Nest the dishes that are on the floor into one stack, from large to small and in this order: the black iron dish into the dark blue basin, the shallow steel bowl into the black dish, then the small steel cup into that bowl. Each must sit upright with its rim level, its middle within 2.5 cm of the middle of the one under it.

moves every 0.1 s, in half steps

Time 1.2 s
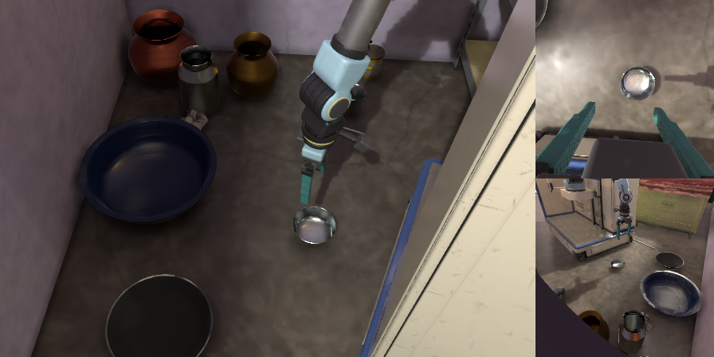C552 R528712405500600500540500591080e565568420

R500498500
R500504500
R500516500e500516500
R500530500e503532501
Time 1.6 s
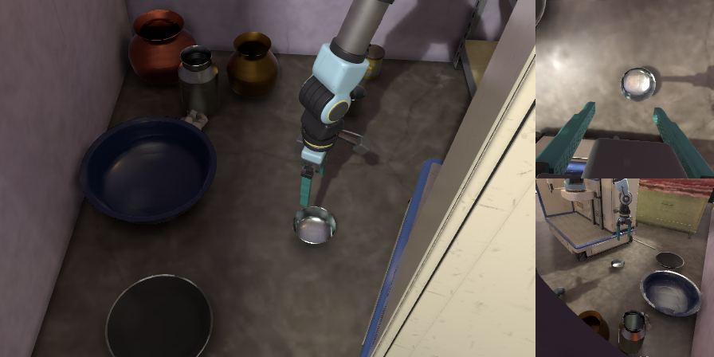C552 R528715405500600500540500592080e565569420

R500542500e500544500
R500550500e494548496
R500550500e494548496
R500544500e497544499
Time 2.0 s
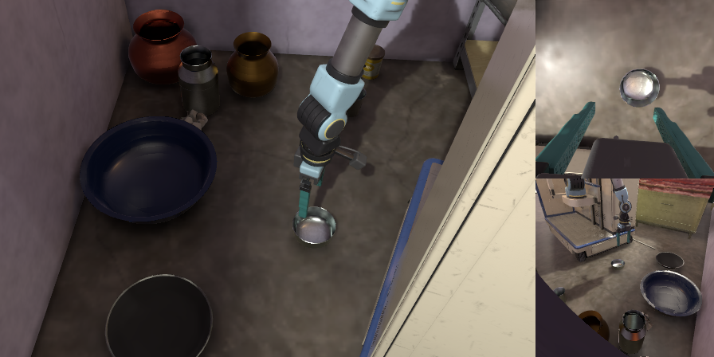C552 R528726405500600500540500591080e564580419

R500538500e501540502
R500534500e503538501
R502536499e502538499
R502536499e503538501
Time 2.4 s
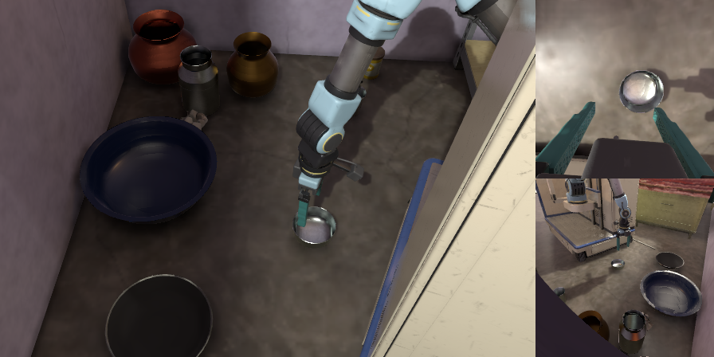C552 R528734405500600500540500592080e564588420

R500528500e508532503
Re508516503
hold
R500498500
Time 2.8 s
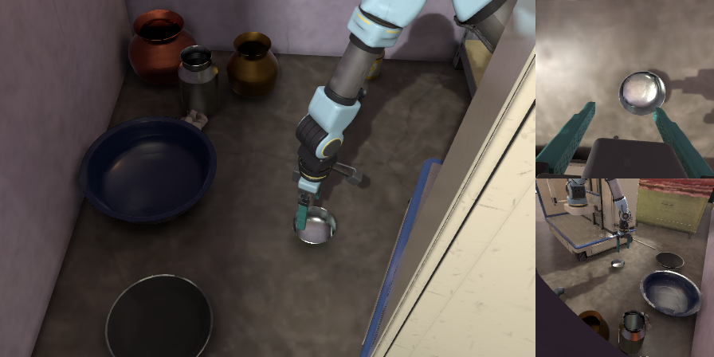C552 R528736405500600500540500591080e565592420

hold
hold
R479504490496504504460
R455508478488508508460
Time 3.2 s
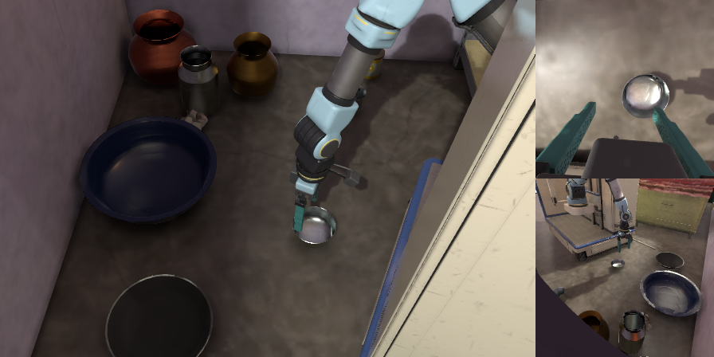C552 R525737403497600498542503591074e565593420

R433512465483510511460
R415516456480512514460
R407518453477514516460
R406520451475516517500
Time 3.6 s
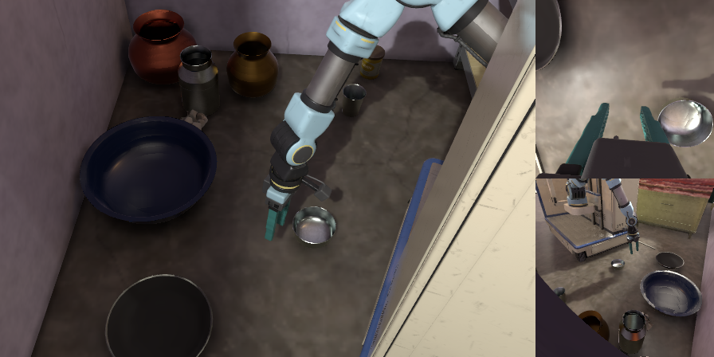C552 R506741394487598483549522584038e561603426

R405522449475516517500
R405522449475514517500
R406526451475514517500
R409530452477516516500
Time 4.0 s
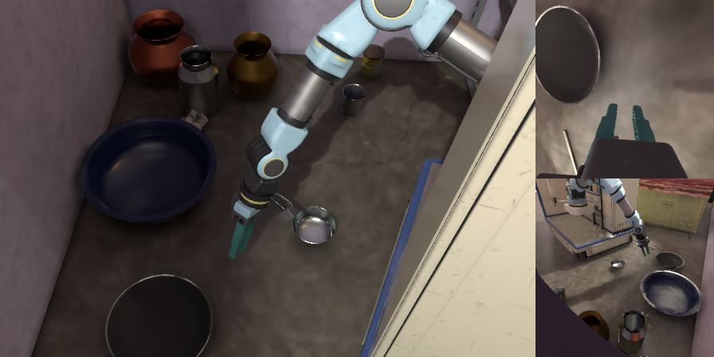C552 R486747383473591467555542572021e555619432

R414534454478516518500
R422536457478514518500
R443536468482510514500
R466532481488508508500
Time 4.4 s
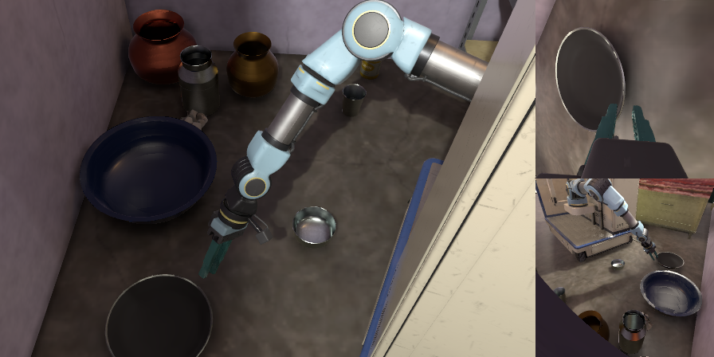C552 R471755375461582458556557560021e550637434

R484518490494504505500
hold
hold
R502498499
hold
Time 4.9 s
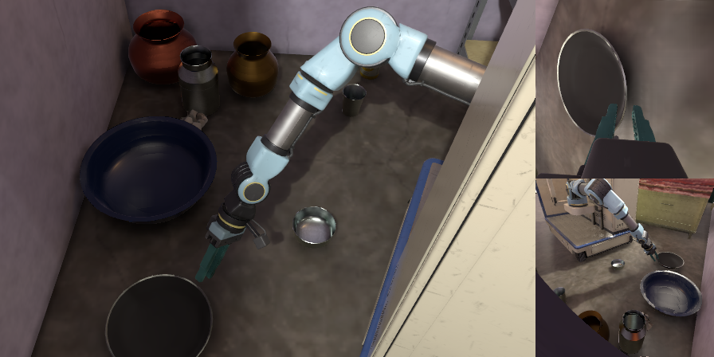C552 R470756374459580457555559558021e550641434

hold
hold
R500496500
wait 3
R493516490
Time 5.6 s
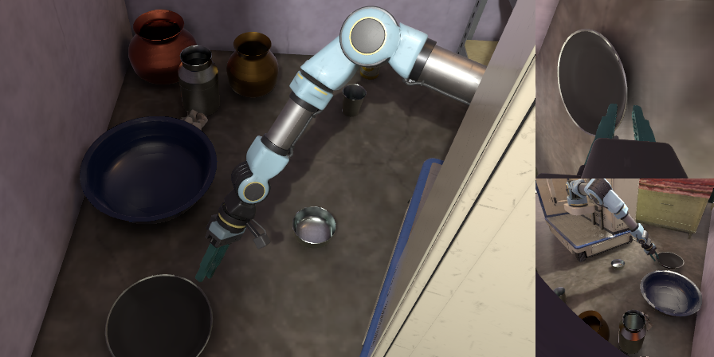C552 R470756374459580457555559558021e550641434

R484532481
R479542477
R478540478
R480536479
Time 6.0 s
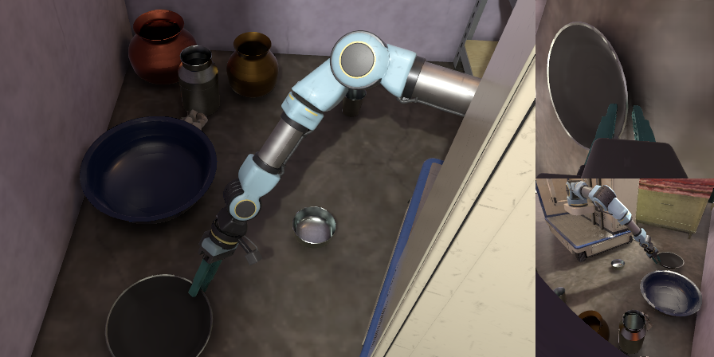C552 R465765369459581457556559558021e546650429

R483528484
R491514491
R496502497
R500498500
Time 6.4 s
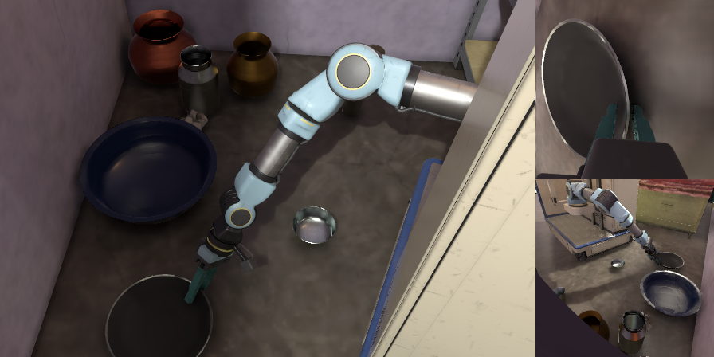C552 R463768367459580457555559558021e545654427

R502498499500500500479
hold
hold
hold
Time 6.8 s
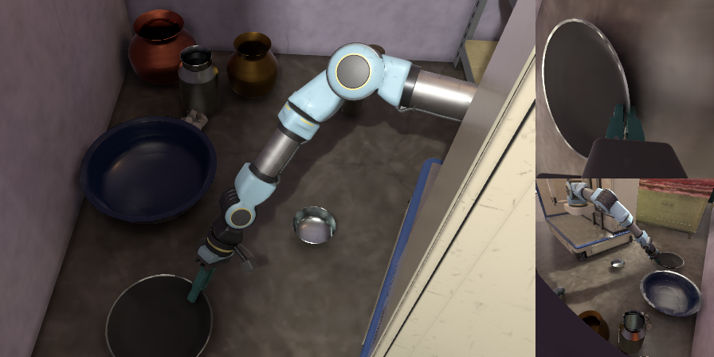C552 R463768367459580457555559558003e545654427

R501500502
hold
hold
hold
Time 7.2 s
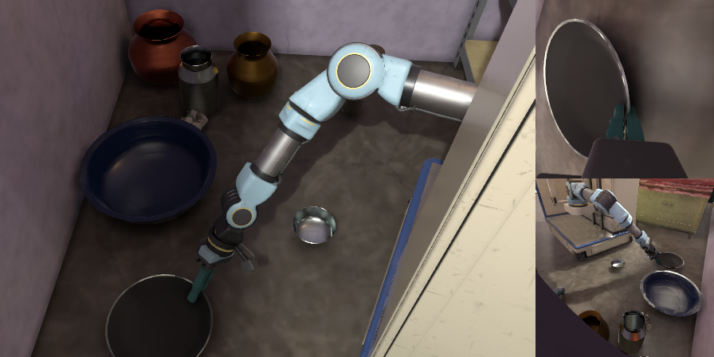C552 R463768367458580456555561558003e546655428

R500480504503506496500
R497460508503512496500
R491432513501518497500
R492414520498522501500
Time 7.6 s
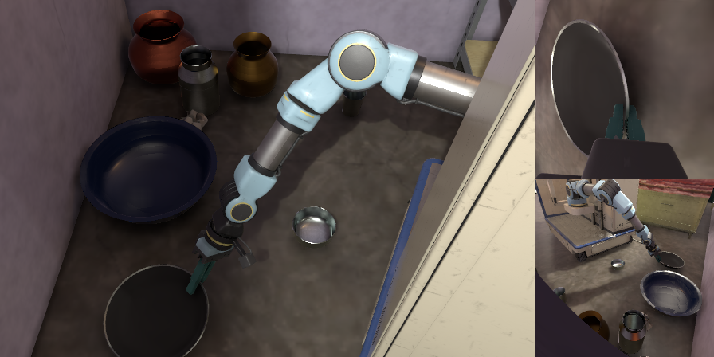C552 R463759370458583464564556553005e544643422

R490404534496524502500
R490412543496522502500
R490430547497520504500
R492448538497516504500
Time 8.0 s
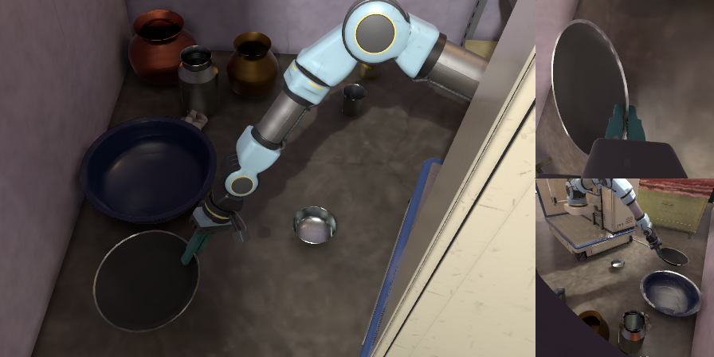C552 R462744379454584471573555542005e547625419

R495468521497508504500
hold
hold
R497494499496500506500
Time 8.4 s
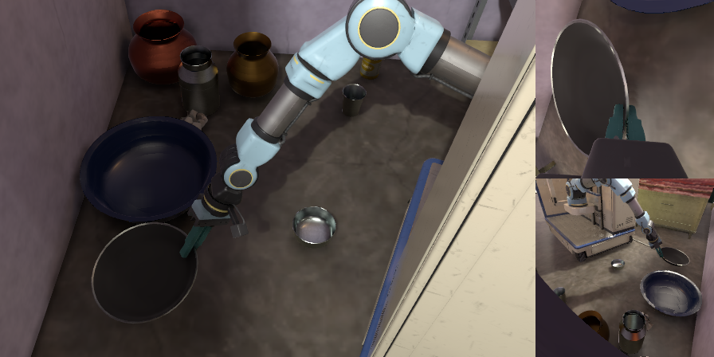C552 R461742380454584472574554540004e548622419

R498492501496500509500
R497484513496504509500
R495472530498510505500
R488462556497518504500
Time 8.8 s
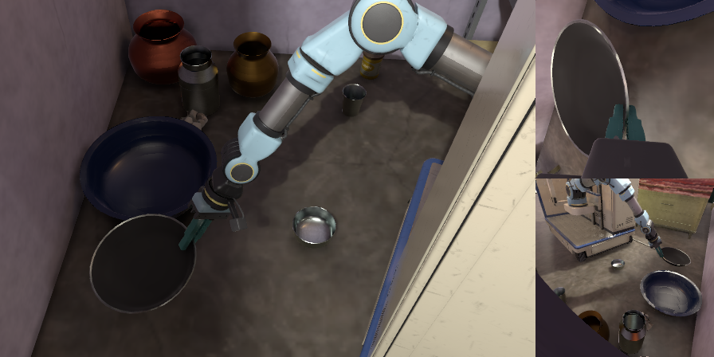C552 R460739385451584475575555536004e549620420

R485456577497524504500
R482456597499528503500e517474516
R480464602499530503500e513484516
R480478607499530503500e508498521
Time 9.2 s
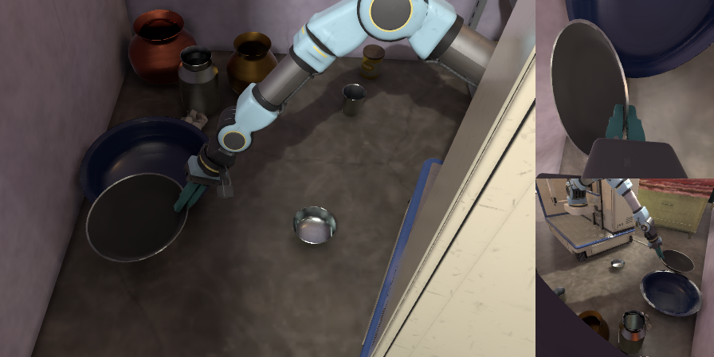C552 R456732406449585486583553519004e552614421

R484492609501528502500e502512521
R483506607501528502500e496526522
R483522603501530502500e488538517
R483540596501530502500e481552512
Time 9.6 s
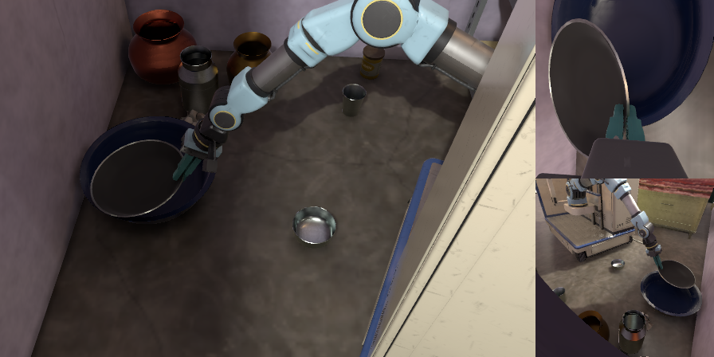C552 R452736429450587499587550499004e551619424

R486558583501528502500e474564502
R490570564501528502500e470570490
R493576539502526504500e469568475
R497568521502518504500e477558476
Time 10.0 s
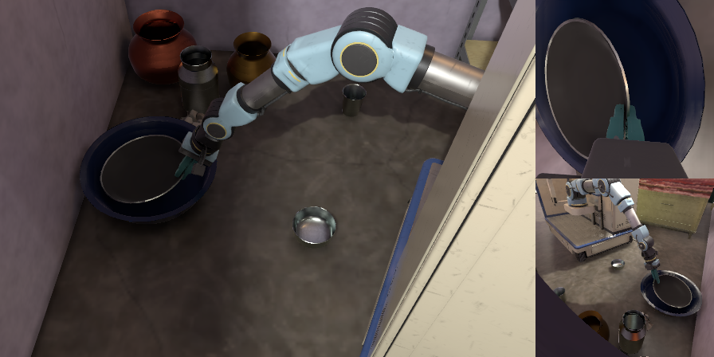C552 R450753442454588509586547481003e545634421

R498552510503510505500e485546488
R497536504501504506500e491534496
R499528498500500504500
R504524498500500496500
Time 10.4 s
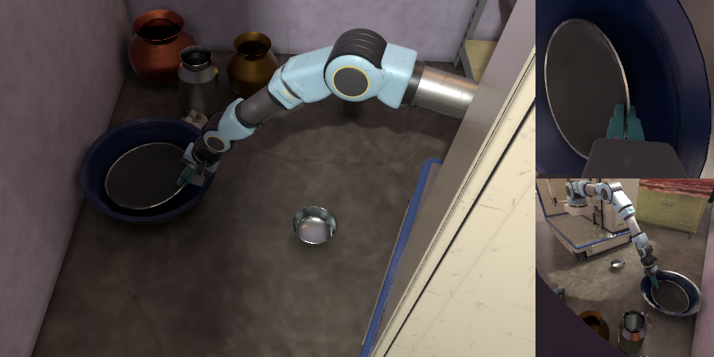C552 R450762443454588510585548479003e543644419

R509524495497500481500
R517532494492500471500
R520536495491498469500
R518532495493498477500
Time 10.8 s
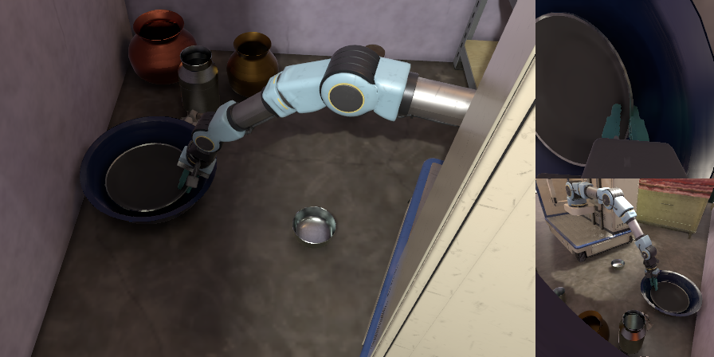C552 R451767442466594508591534478011e541651417

R513520495495500485500
Re505534513
Re505530513
Re505528513
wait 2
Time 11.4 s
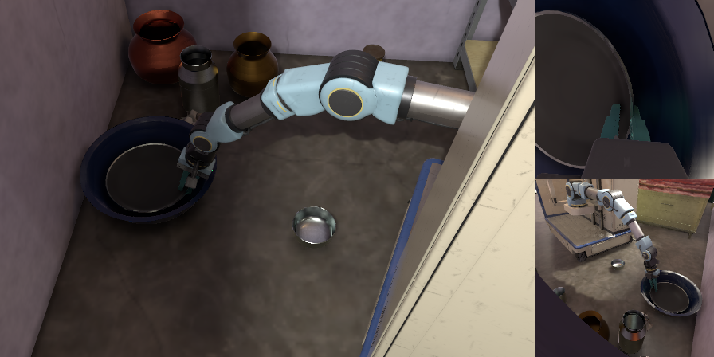C552 R452768442468594507592533477012e541654417

R504506498501500493511
R502500499499500498500
R502498499498500501500
hold
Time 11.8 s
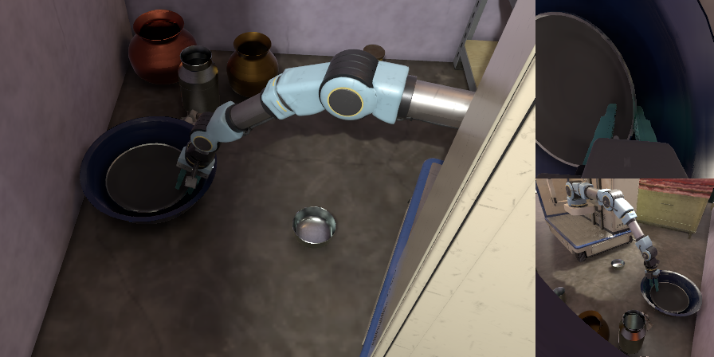C552 R451767443467594508591534477023e541653417

R505502497
hold
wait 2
R512478496
R516452496499500498504
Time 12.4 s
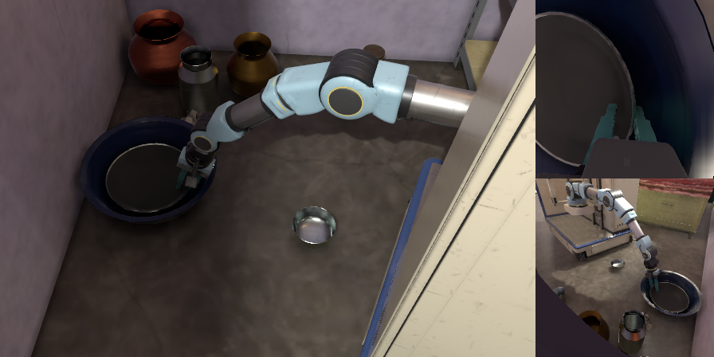C552 R452766442468594507592533477023e541651417

R516424496496502500500
R519410493491504500500
R527402491488504499500
R540404486485504501500
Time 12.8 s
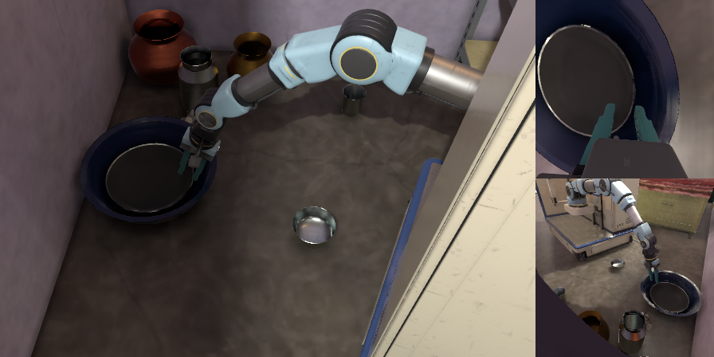C552 R457748441467594503591532474027e545631420

R563418482483504502500
R580436477485504501500
R593456471484506499500
R599474470482506500500
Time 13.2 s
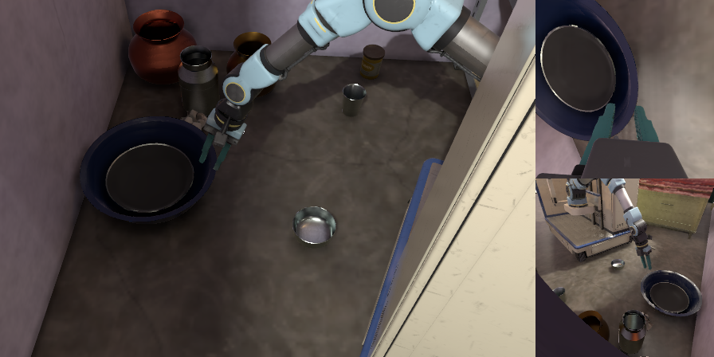C552 R473733436466594493589530466027e557610427

R604490470483504502500
R604500470483504502500
R604508470482504500500
R602516471482504500500
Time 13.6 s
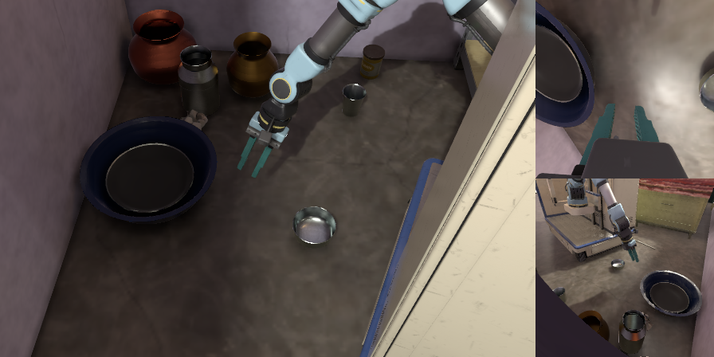C552 R496733430464592483588527460027e571601439

R602522471485506501500
R599528470485506501500
R599532470482504500500
R597536471483504502500
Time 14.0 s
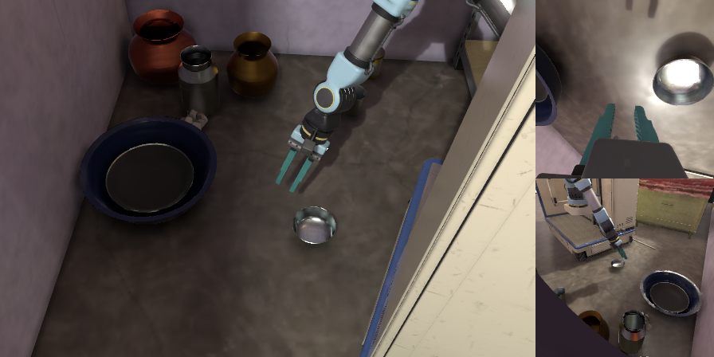C552 R518739424463589474586522453027e584605455

R595540470483504502500
R589544468483504502500
R583550469485504501500
R573552472485504501500
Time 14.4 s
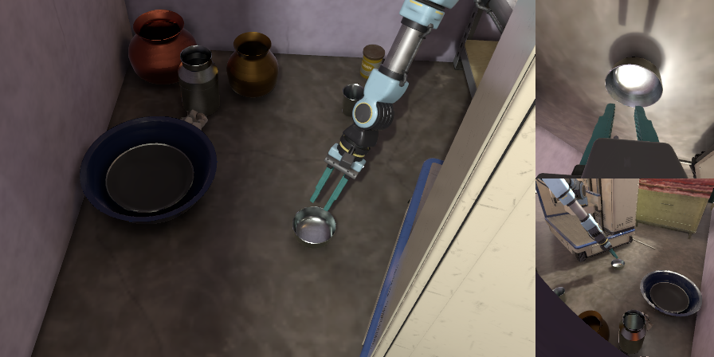C552 R538749417460585465584517448027e599619471

R551548477487504502500
R528540484491504500500e519556524
R513522491e502526508
hold
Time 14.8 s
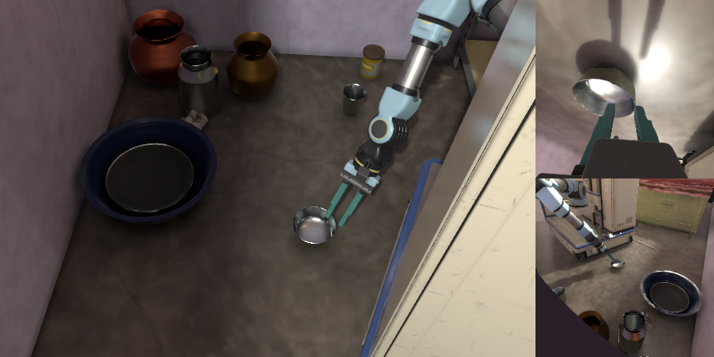C552 R545758413459582460582514445027e605632478

hold
hold
hold
hold
R499500503
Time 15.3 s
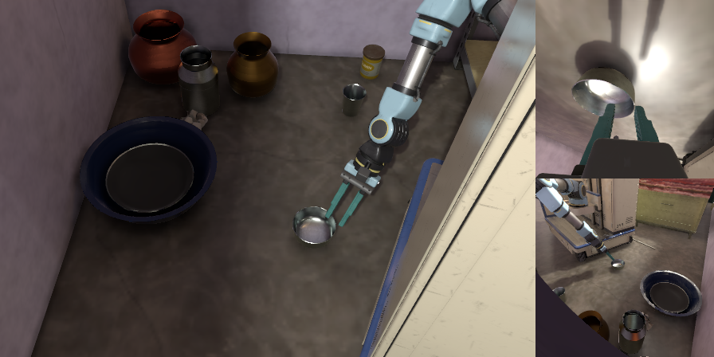C552 R545758414459582460582514445027e605632478

hold
hold
hold
R493498477
R488502454
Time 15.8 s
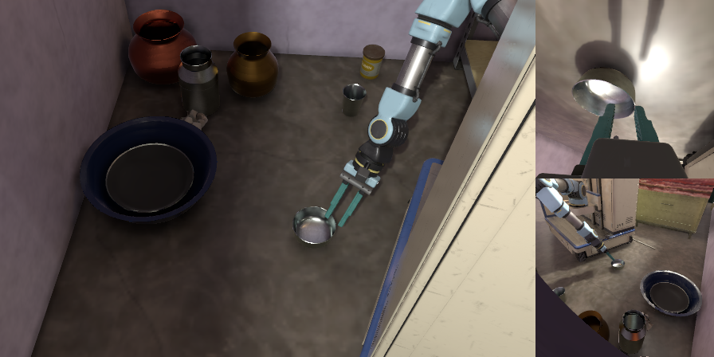C552 R545758412459582460582514445027e604632478

R487518457
R488534472
R492540488
R495536498
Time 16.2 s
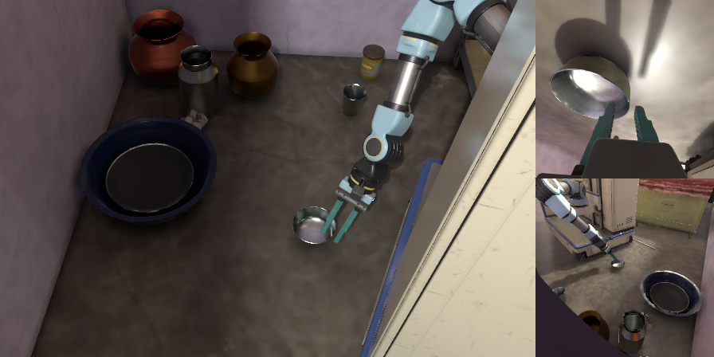C552 R542764405459582460582514445027e597640477

R496520502
hold
hold
R500498500500500500474
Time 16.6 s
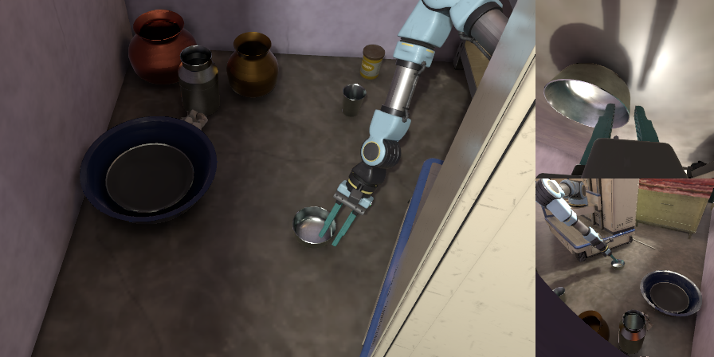C552 R542767405459582460582514445027e596643477

hold
hold
hold
hold
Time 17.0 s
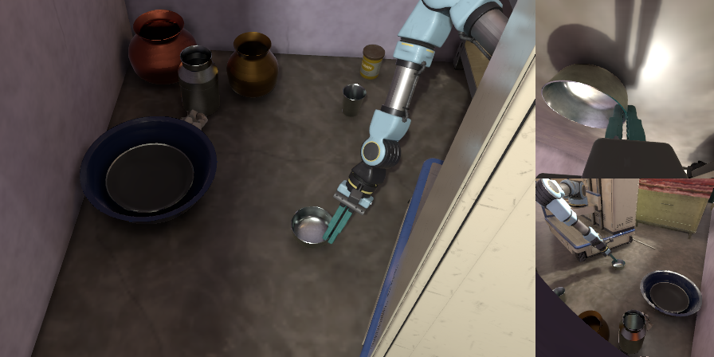C552 R542767405459582460582514445005e596643477

hold
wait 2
R495480503500502500500
R483460506500506500500
R465446511500510500500
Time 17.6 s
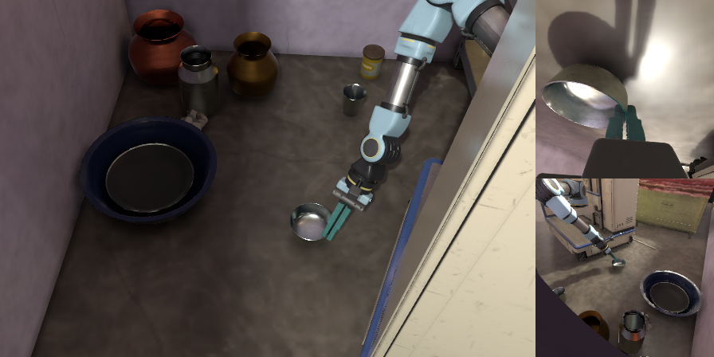C552 R540763406459582461581513443004e596639476

R446440514501514502500
R433440518501514502500
R428446521500514500500
R435456517500512500500
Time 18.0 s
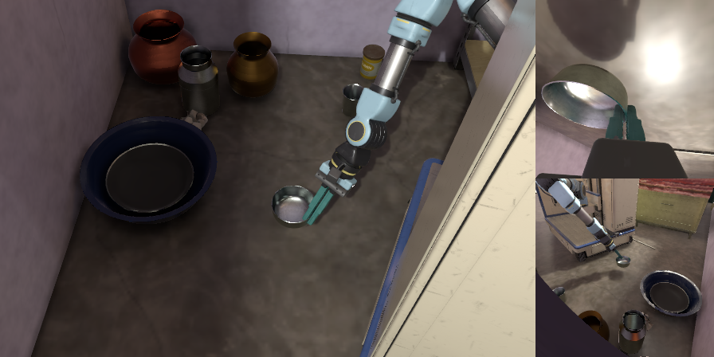C552 R527751410455582465575514435004e592626471

R447468515501510502500
R469482509501506502500
hold
hold
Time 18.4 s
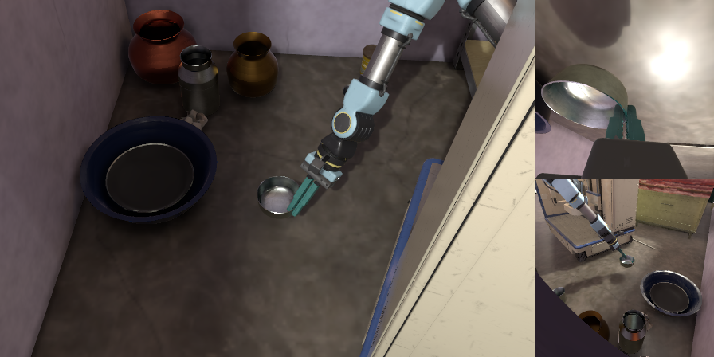C552 R519746412453582468572514432004e589622468

hold
R480490505500504500500
R457480513500508500500
R433470518500512500500
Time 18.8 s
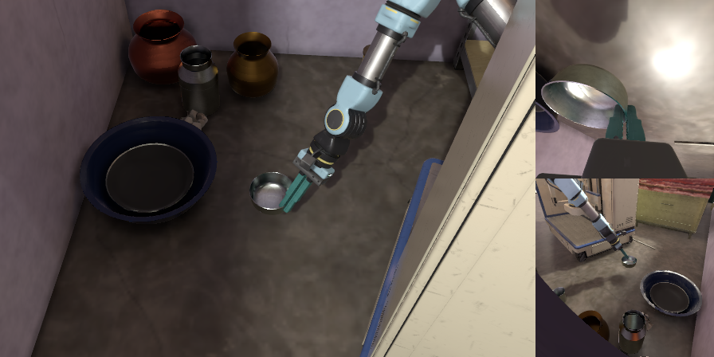C552 R513744413452582469569514429004e587620466

R418466524500516500500
R406466527501516502500
R404470526501516502500
R402474527499518503500
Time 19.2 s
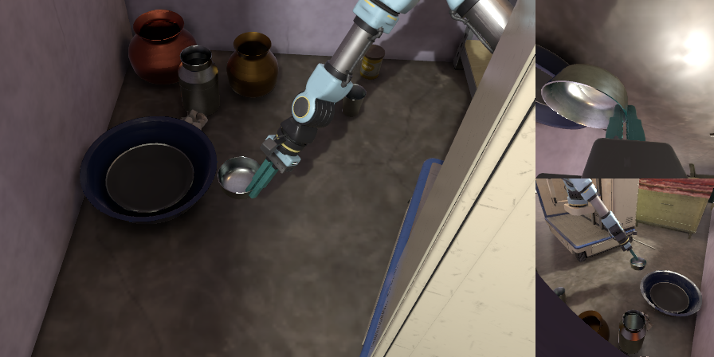C552 R492737419448582475559514421004e578614456

R402476527499518503500
R401480530500516500500
R400484528500516500500
R398490529501518502500
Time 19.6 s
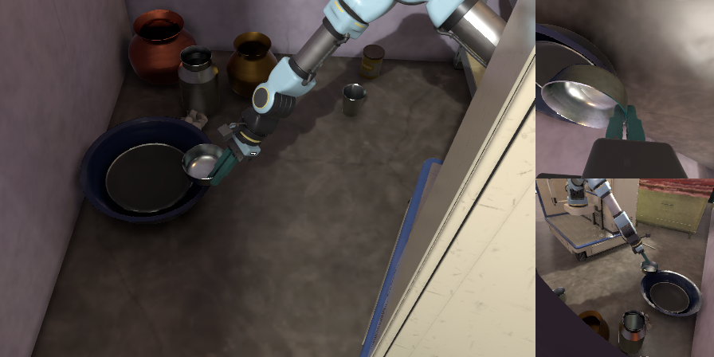C552 R470734425445582481549513414004e565613443

R401498530501518502500
R401508530501518502500e440542439
R401516530501518502500e441558440
R404528528501518502500e442576442
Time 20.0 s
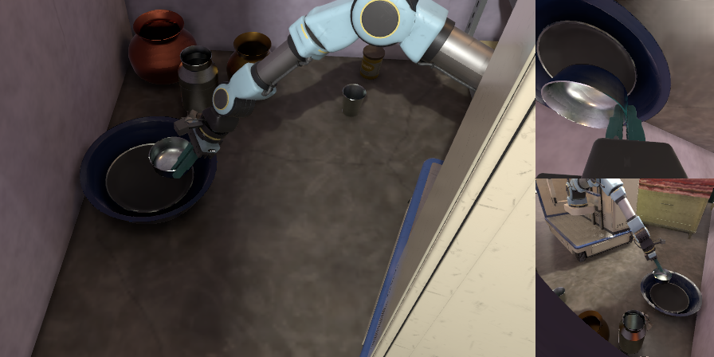C552 R448736431443581488537512408004e552622429

R411542527501518502500e445594445
R424562523501518502500e453610452
R438576520501518502500e462622456
R458582515501516502500e477616467
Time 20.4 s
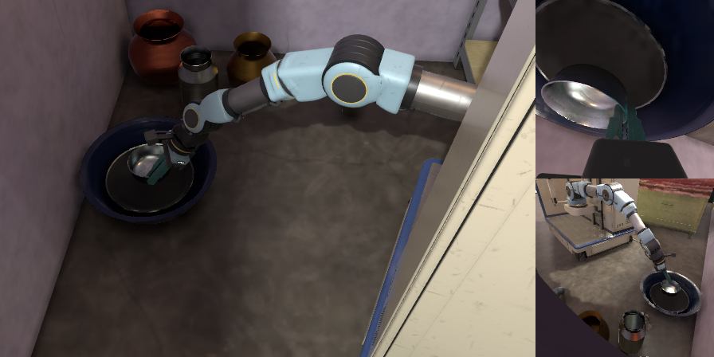C552 R432750435442581495525512404004e542646417

R479580511501514502500
R493566508
R500552504503504501500
R499534503
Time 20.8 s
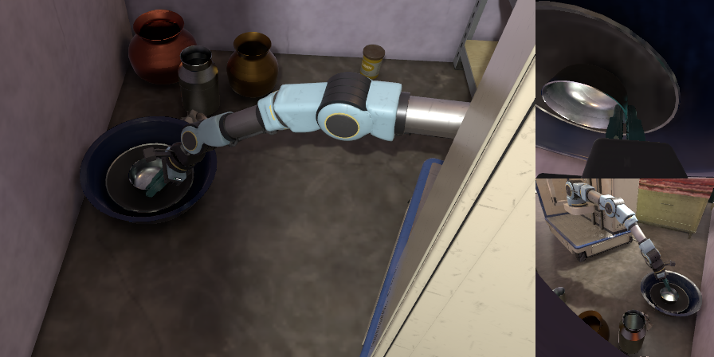C552 R430763436441581499520513403004e541663414

R501528502500502500500
R501516502
hold
hold
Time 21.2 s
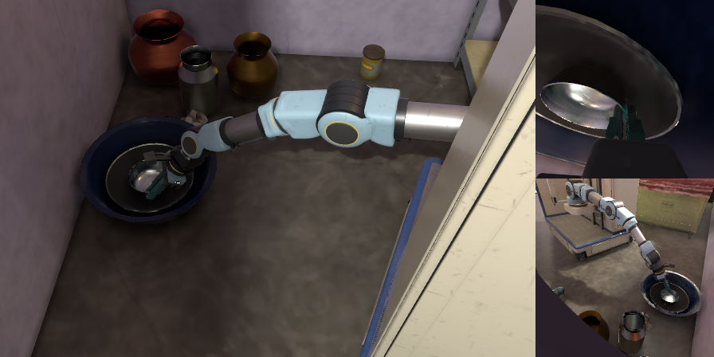C552 R430765436441580500519514403004e541667413

hold
R504510500499500498522
hold
hold
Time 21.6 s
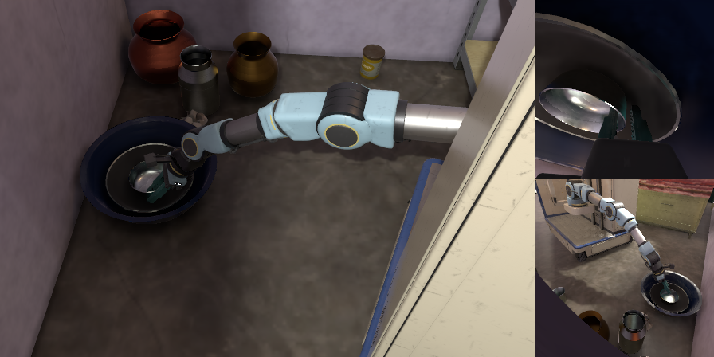C552 R430766436441581500519513403020e541668413

hold
hold
hold
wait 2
R510476502
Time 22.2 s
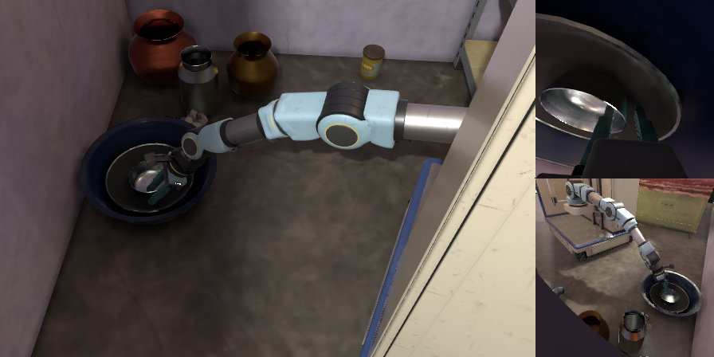C552 R430766436441581499519513403026e541668413

R521452503500498500500
R530424510505490493500
R539418516512482485500
R557420532515476481500
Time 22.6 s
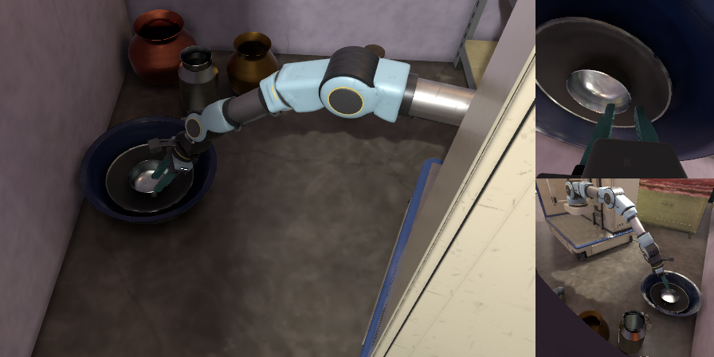C552 R436753438445584499527517405026e541647415

R574436545516474478500
R585450553518474478500
R591462555518474478500
R594472558516474478500
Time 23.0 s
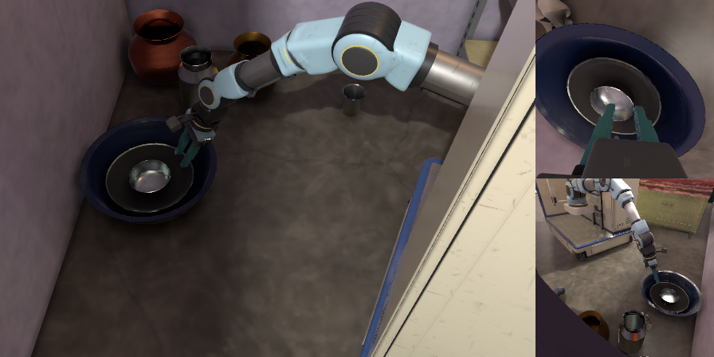C552 R454741449459591501548523415026e545629419

R596478561518474478500
R596484561519474479500
R596488561517474480500
R596490561516474478500
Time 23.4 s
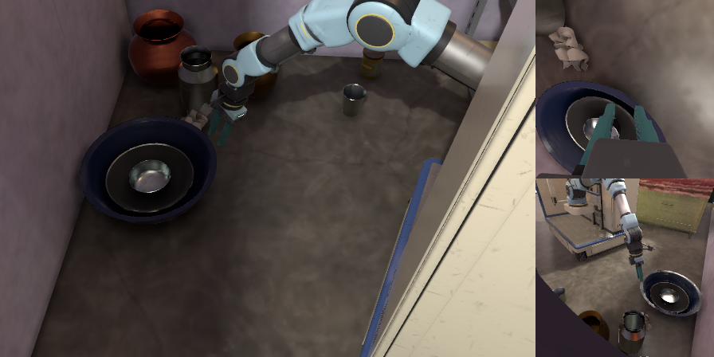C552 R475738462472596507567525430026e551618423

R593492560518476478500
R594494562519476479500
R596498561519474479500
R595500564518474478500e519484515
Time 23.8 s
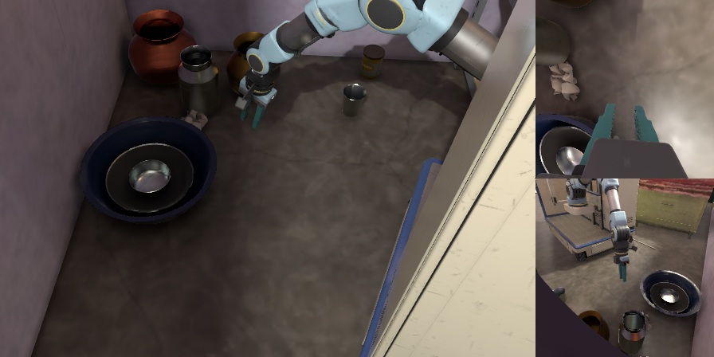C552 R496737476485597517582522448026e554612425

R594502562516474478500e516488514
R595502564517476480500e511490508
R592504563519476479500e507494505
R592506563519474479500e505498506
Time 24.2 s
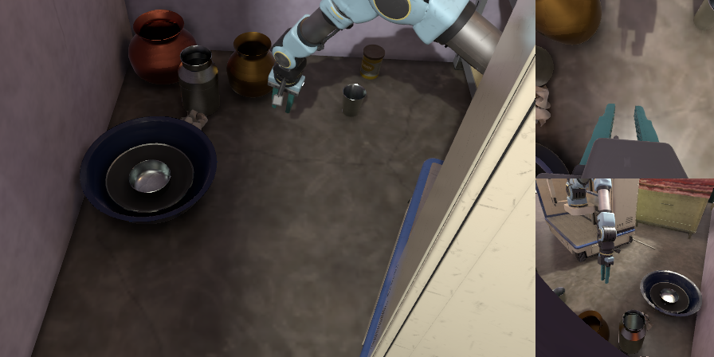C552 R516738490496596528594513467026e558609428

R592506563517474480500
R592508563519476479500
R591512564518476478500
R590516562518474478500
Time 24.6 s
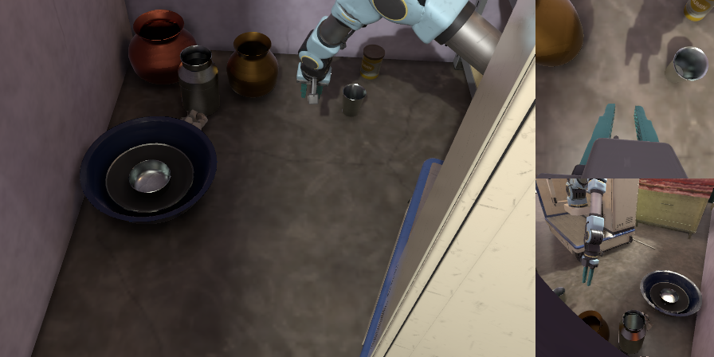C552 R537740504504591540599501487026e558611429

R591518564517474480500
R583520561518476482500
R577524560518478482500
R557526545514482484500
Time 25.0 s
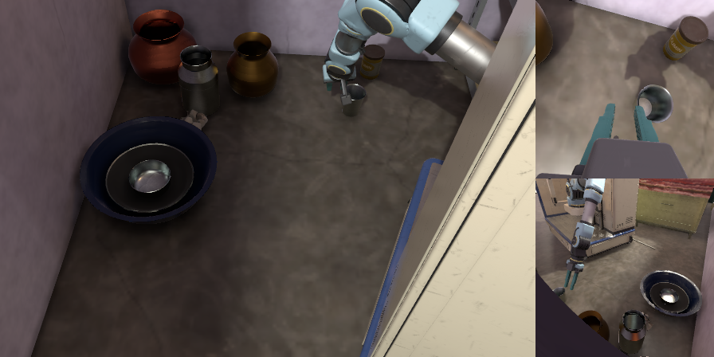C552 R555746518508584553599487505026e554620431

R535524529510486488500
R514514515
hold
hold
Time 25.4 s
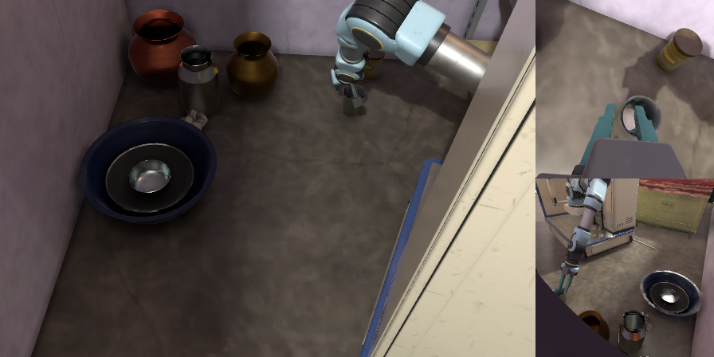C552 R560749522509582557598482511026e552626431

hold
R504518500
R506536504
R506540504
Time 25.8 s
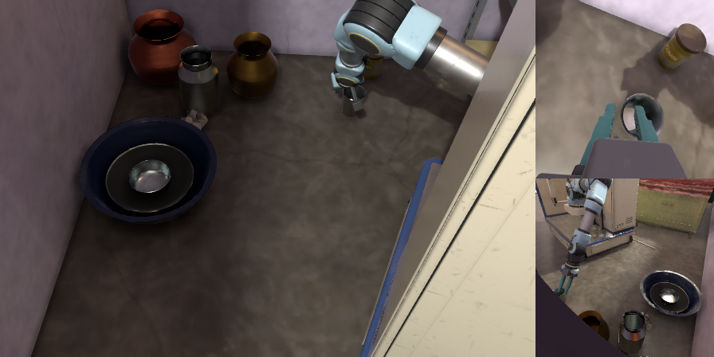C552 R560753523509582557598482511026e551630432

R505532502
R503518501
hold
hold
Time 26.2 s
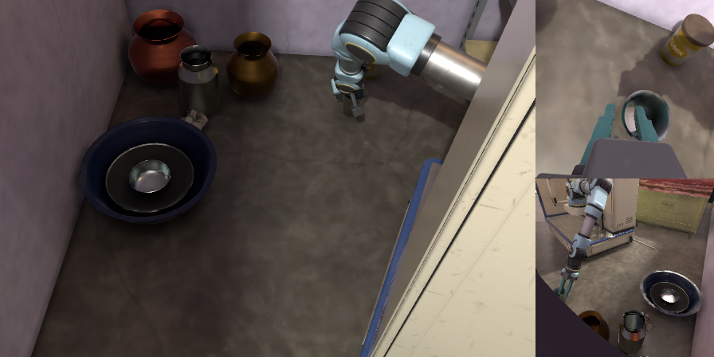C552 R561758523509582557598482510026e550634432

R500498500500500500474
hold
hold
hold
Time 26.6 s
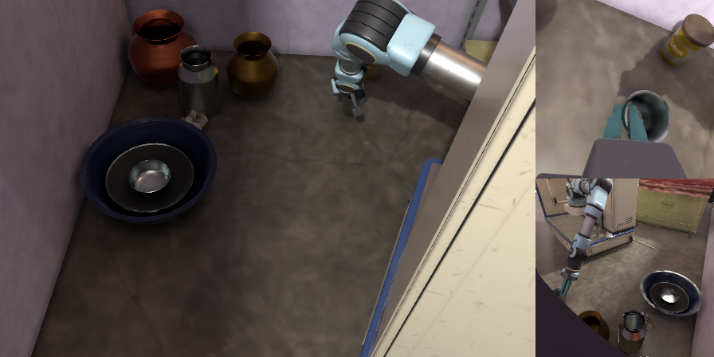C552 R561758523509582557598482510008e550634432

hold
hold
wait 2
R490482494500494500500
R478464487500490500500
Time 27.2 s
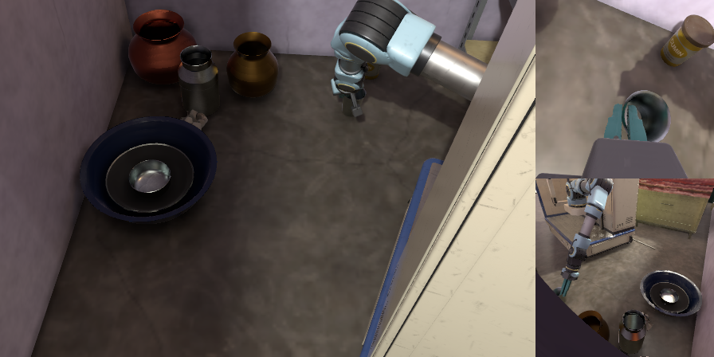C552 R560757522508582557598482512007e550633432

R460452478500484500500
R443450468500480500500
R431452461500478500500
R428458460500478500500
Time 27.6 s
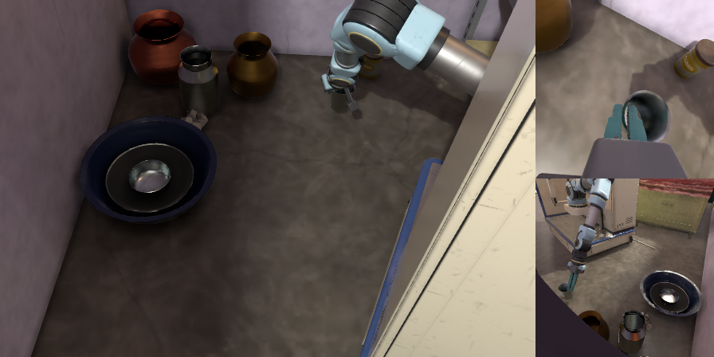C552 R549746516500582558595482526007e550623424

R435466465500480500500
R450474472500486500500
R474484484500492500500
hold
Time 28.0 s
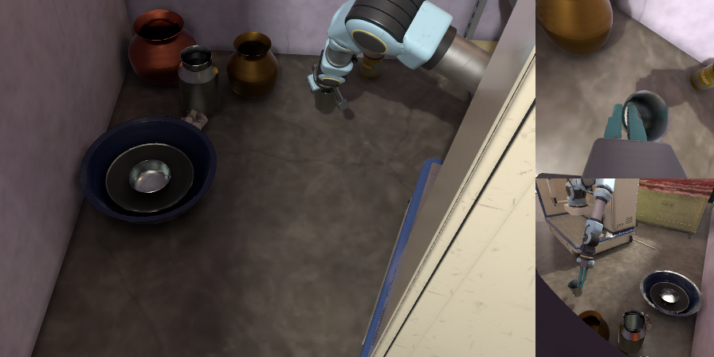C552 R538741510494581558591481536007e549618418

hold
hold
R478490488500494500500
R456482475500488500500
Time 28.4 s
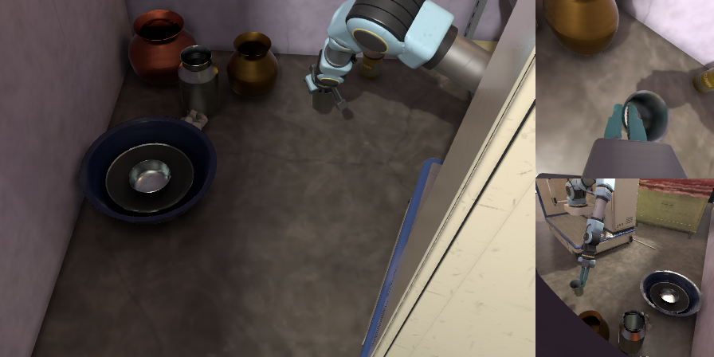C552 R535740508492582557590482539007e549617418

R434472462500482500500
R417468452502476499500
R409466448502474499500
R406468447501474502500
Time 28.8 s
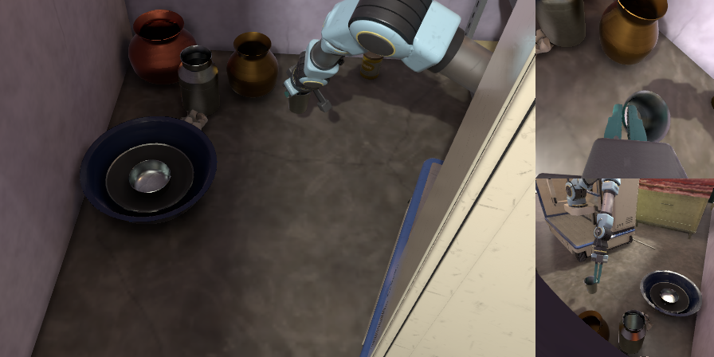C552 R517733497482581556582481554007e549612410

R405470445501474502500
R405474445502474499500
R402474444500472500500
R405478445500472500500
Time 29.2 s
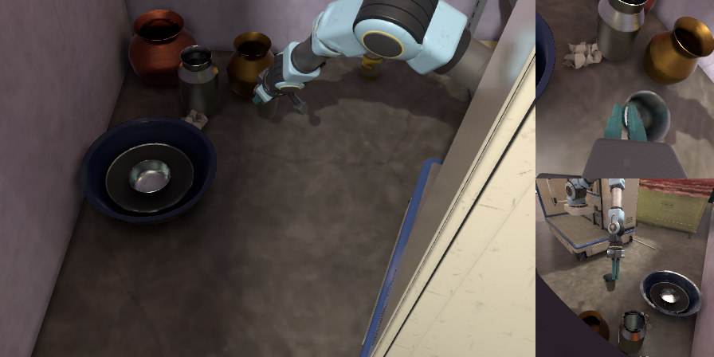C552 R496728485471581551569481570007e549609405

R404482443500472500500
R404484443501474502500
R404486443501474502500
R405490441502474499500
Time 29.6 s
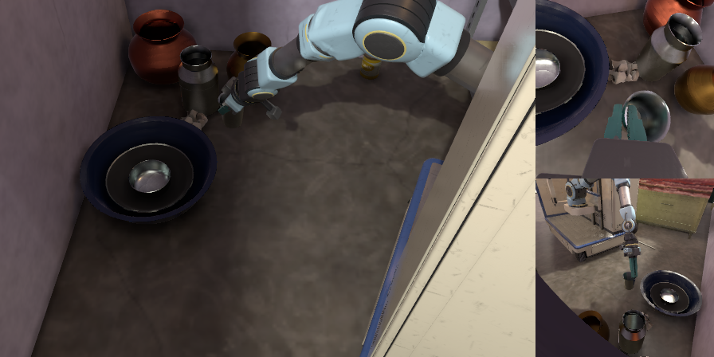C552 R474725472461581545554480582007e549609404

R406494442502474499500e496518518
R404498443500472500500e495524525
R404502443501472502500e490534525
R405510441501472502500e486546525
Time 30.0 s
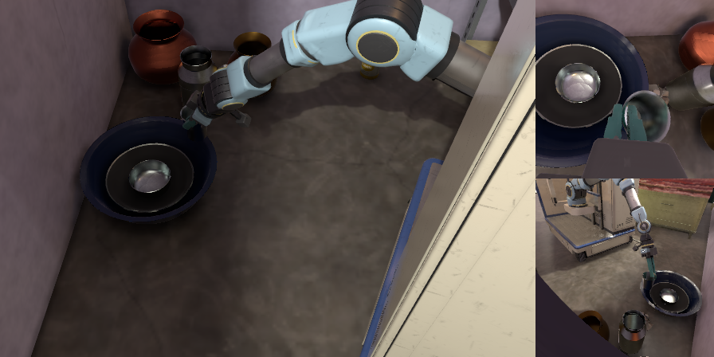C552 R453725459453580537536479591007e547615408

R406520442500474500500e483562524
R409528445500474500500
R415546447501472502500
R425560453501472502500
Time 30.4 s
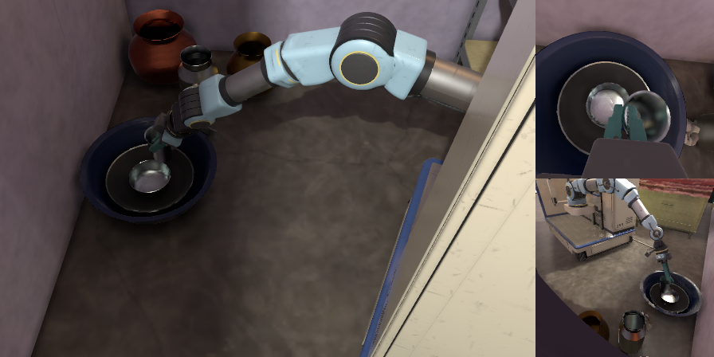C552 R434734447447581527517478596007e543632413

R444574465501474502500
R464580478501478502500
R482572487501484502500
R493554495500490500500
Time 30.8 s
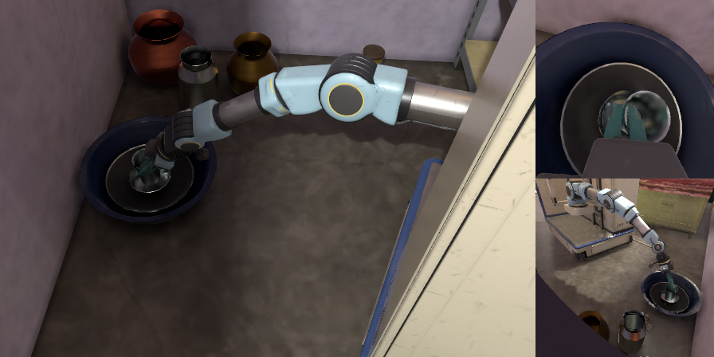C552 R427750443444580520503478597007e541654416

R496538497
R499530498
R499516498
hold
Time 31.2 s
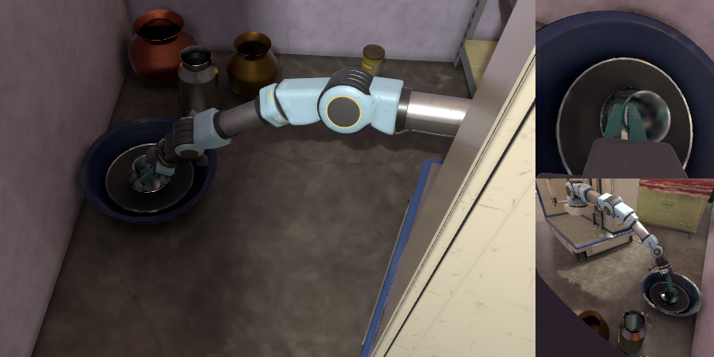C552 R427755442444580519502478598007e541662416

hold
R502504499500500500519
hold
hold
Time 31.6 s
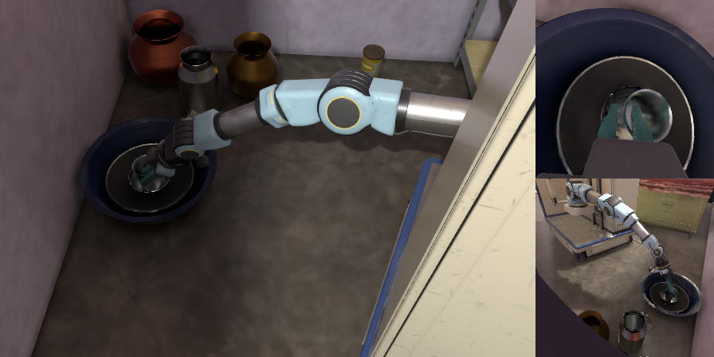C552 R427756442444580519502478598022e541663416

hold
hold
hold
R510478497
R519458493500500500540
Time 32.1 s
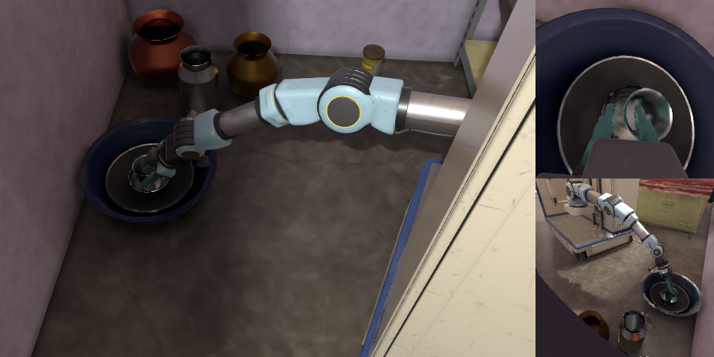C552 R428754442444580519502478598026e541659416

R530438489501500502540
R544432485500500500540
R554422486500500500540
R561426483499500498534
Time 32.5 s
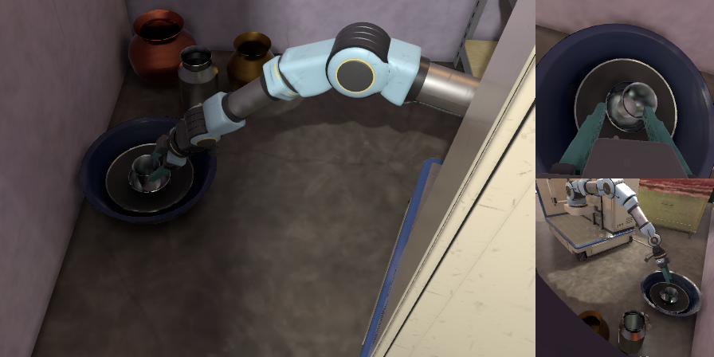C552 R437740439443580519502478597055e542634414

R563432484
R563442484
R552458487
R538474490
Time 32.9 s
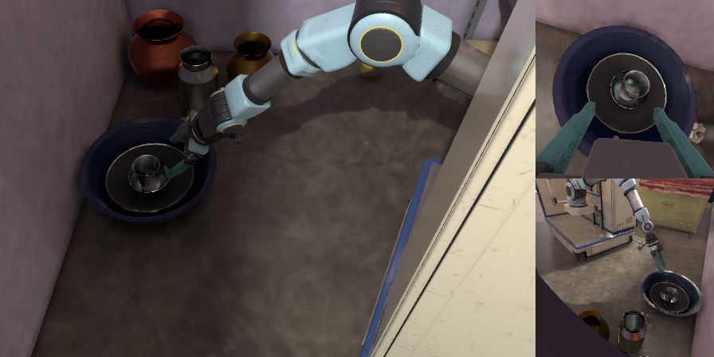C552 R450727436443580519502478598080e548613407

R520488495
R505496497
hold
hold
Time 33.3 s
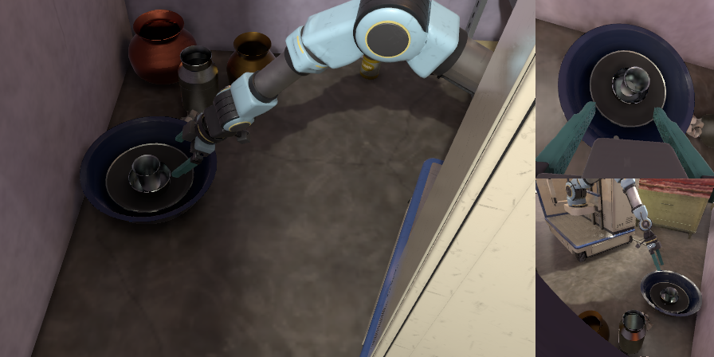C552 R452726435444580519502478598080e549611406

R500498500
hold
hold
hold
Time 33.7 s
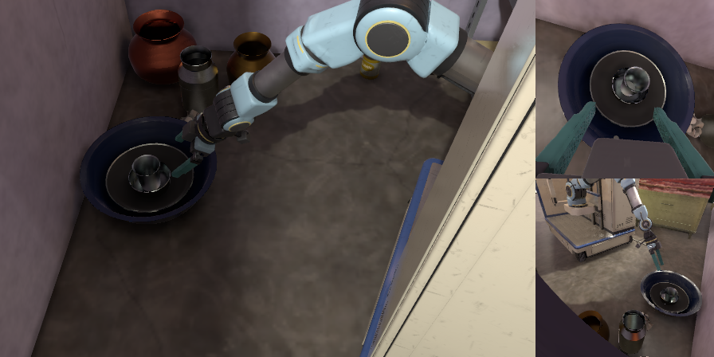C552 R452726435444580519502478598080e549611406

hold
hold
hold
hold
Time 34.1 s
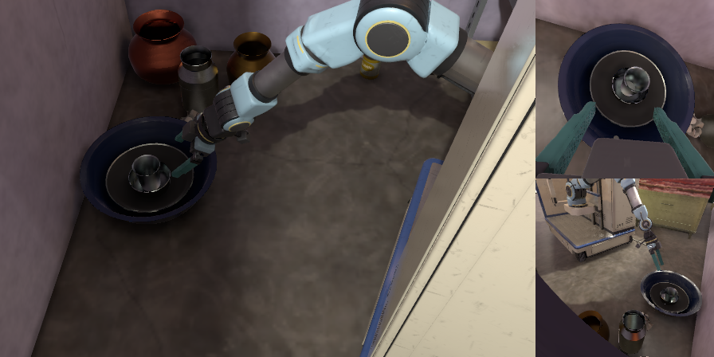C552 R452726435444580519502478598080e549611406

done
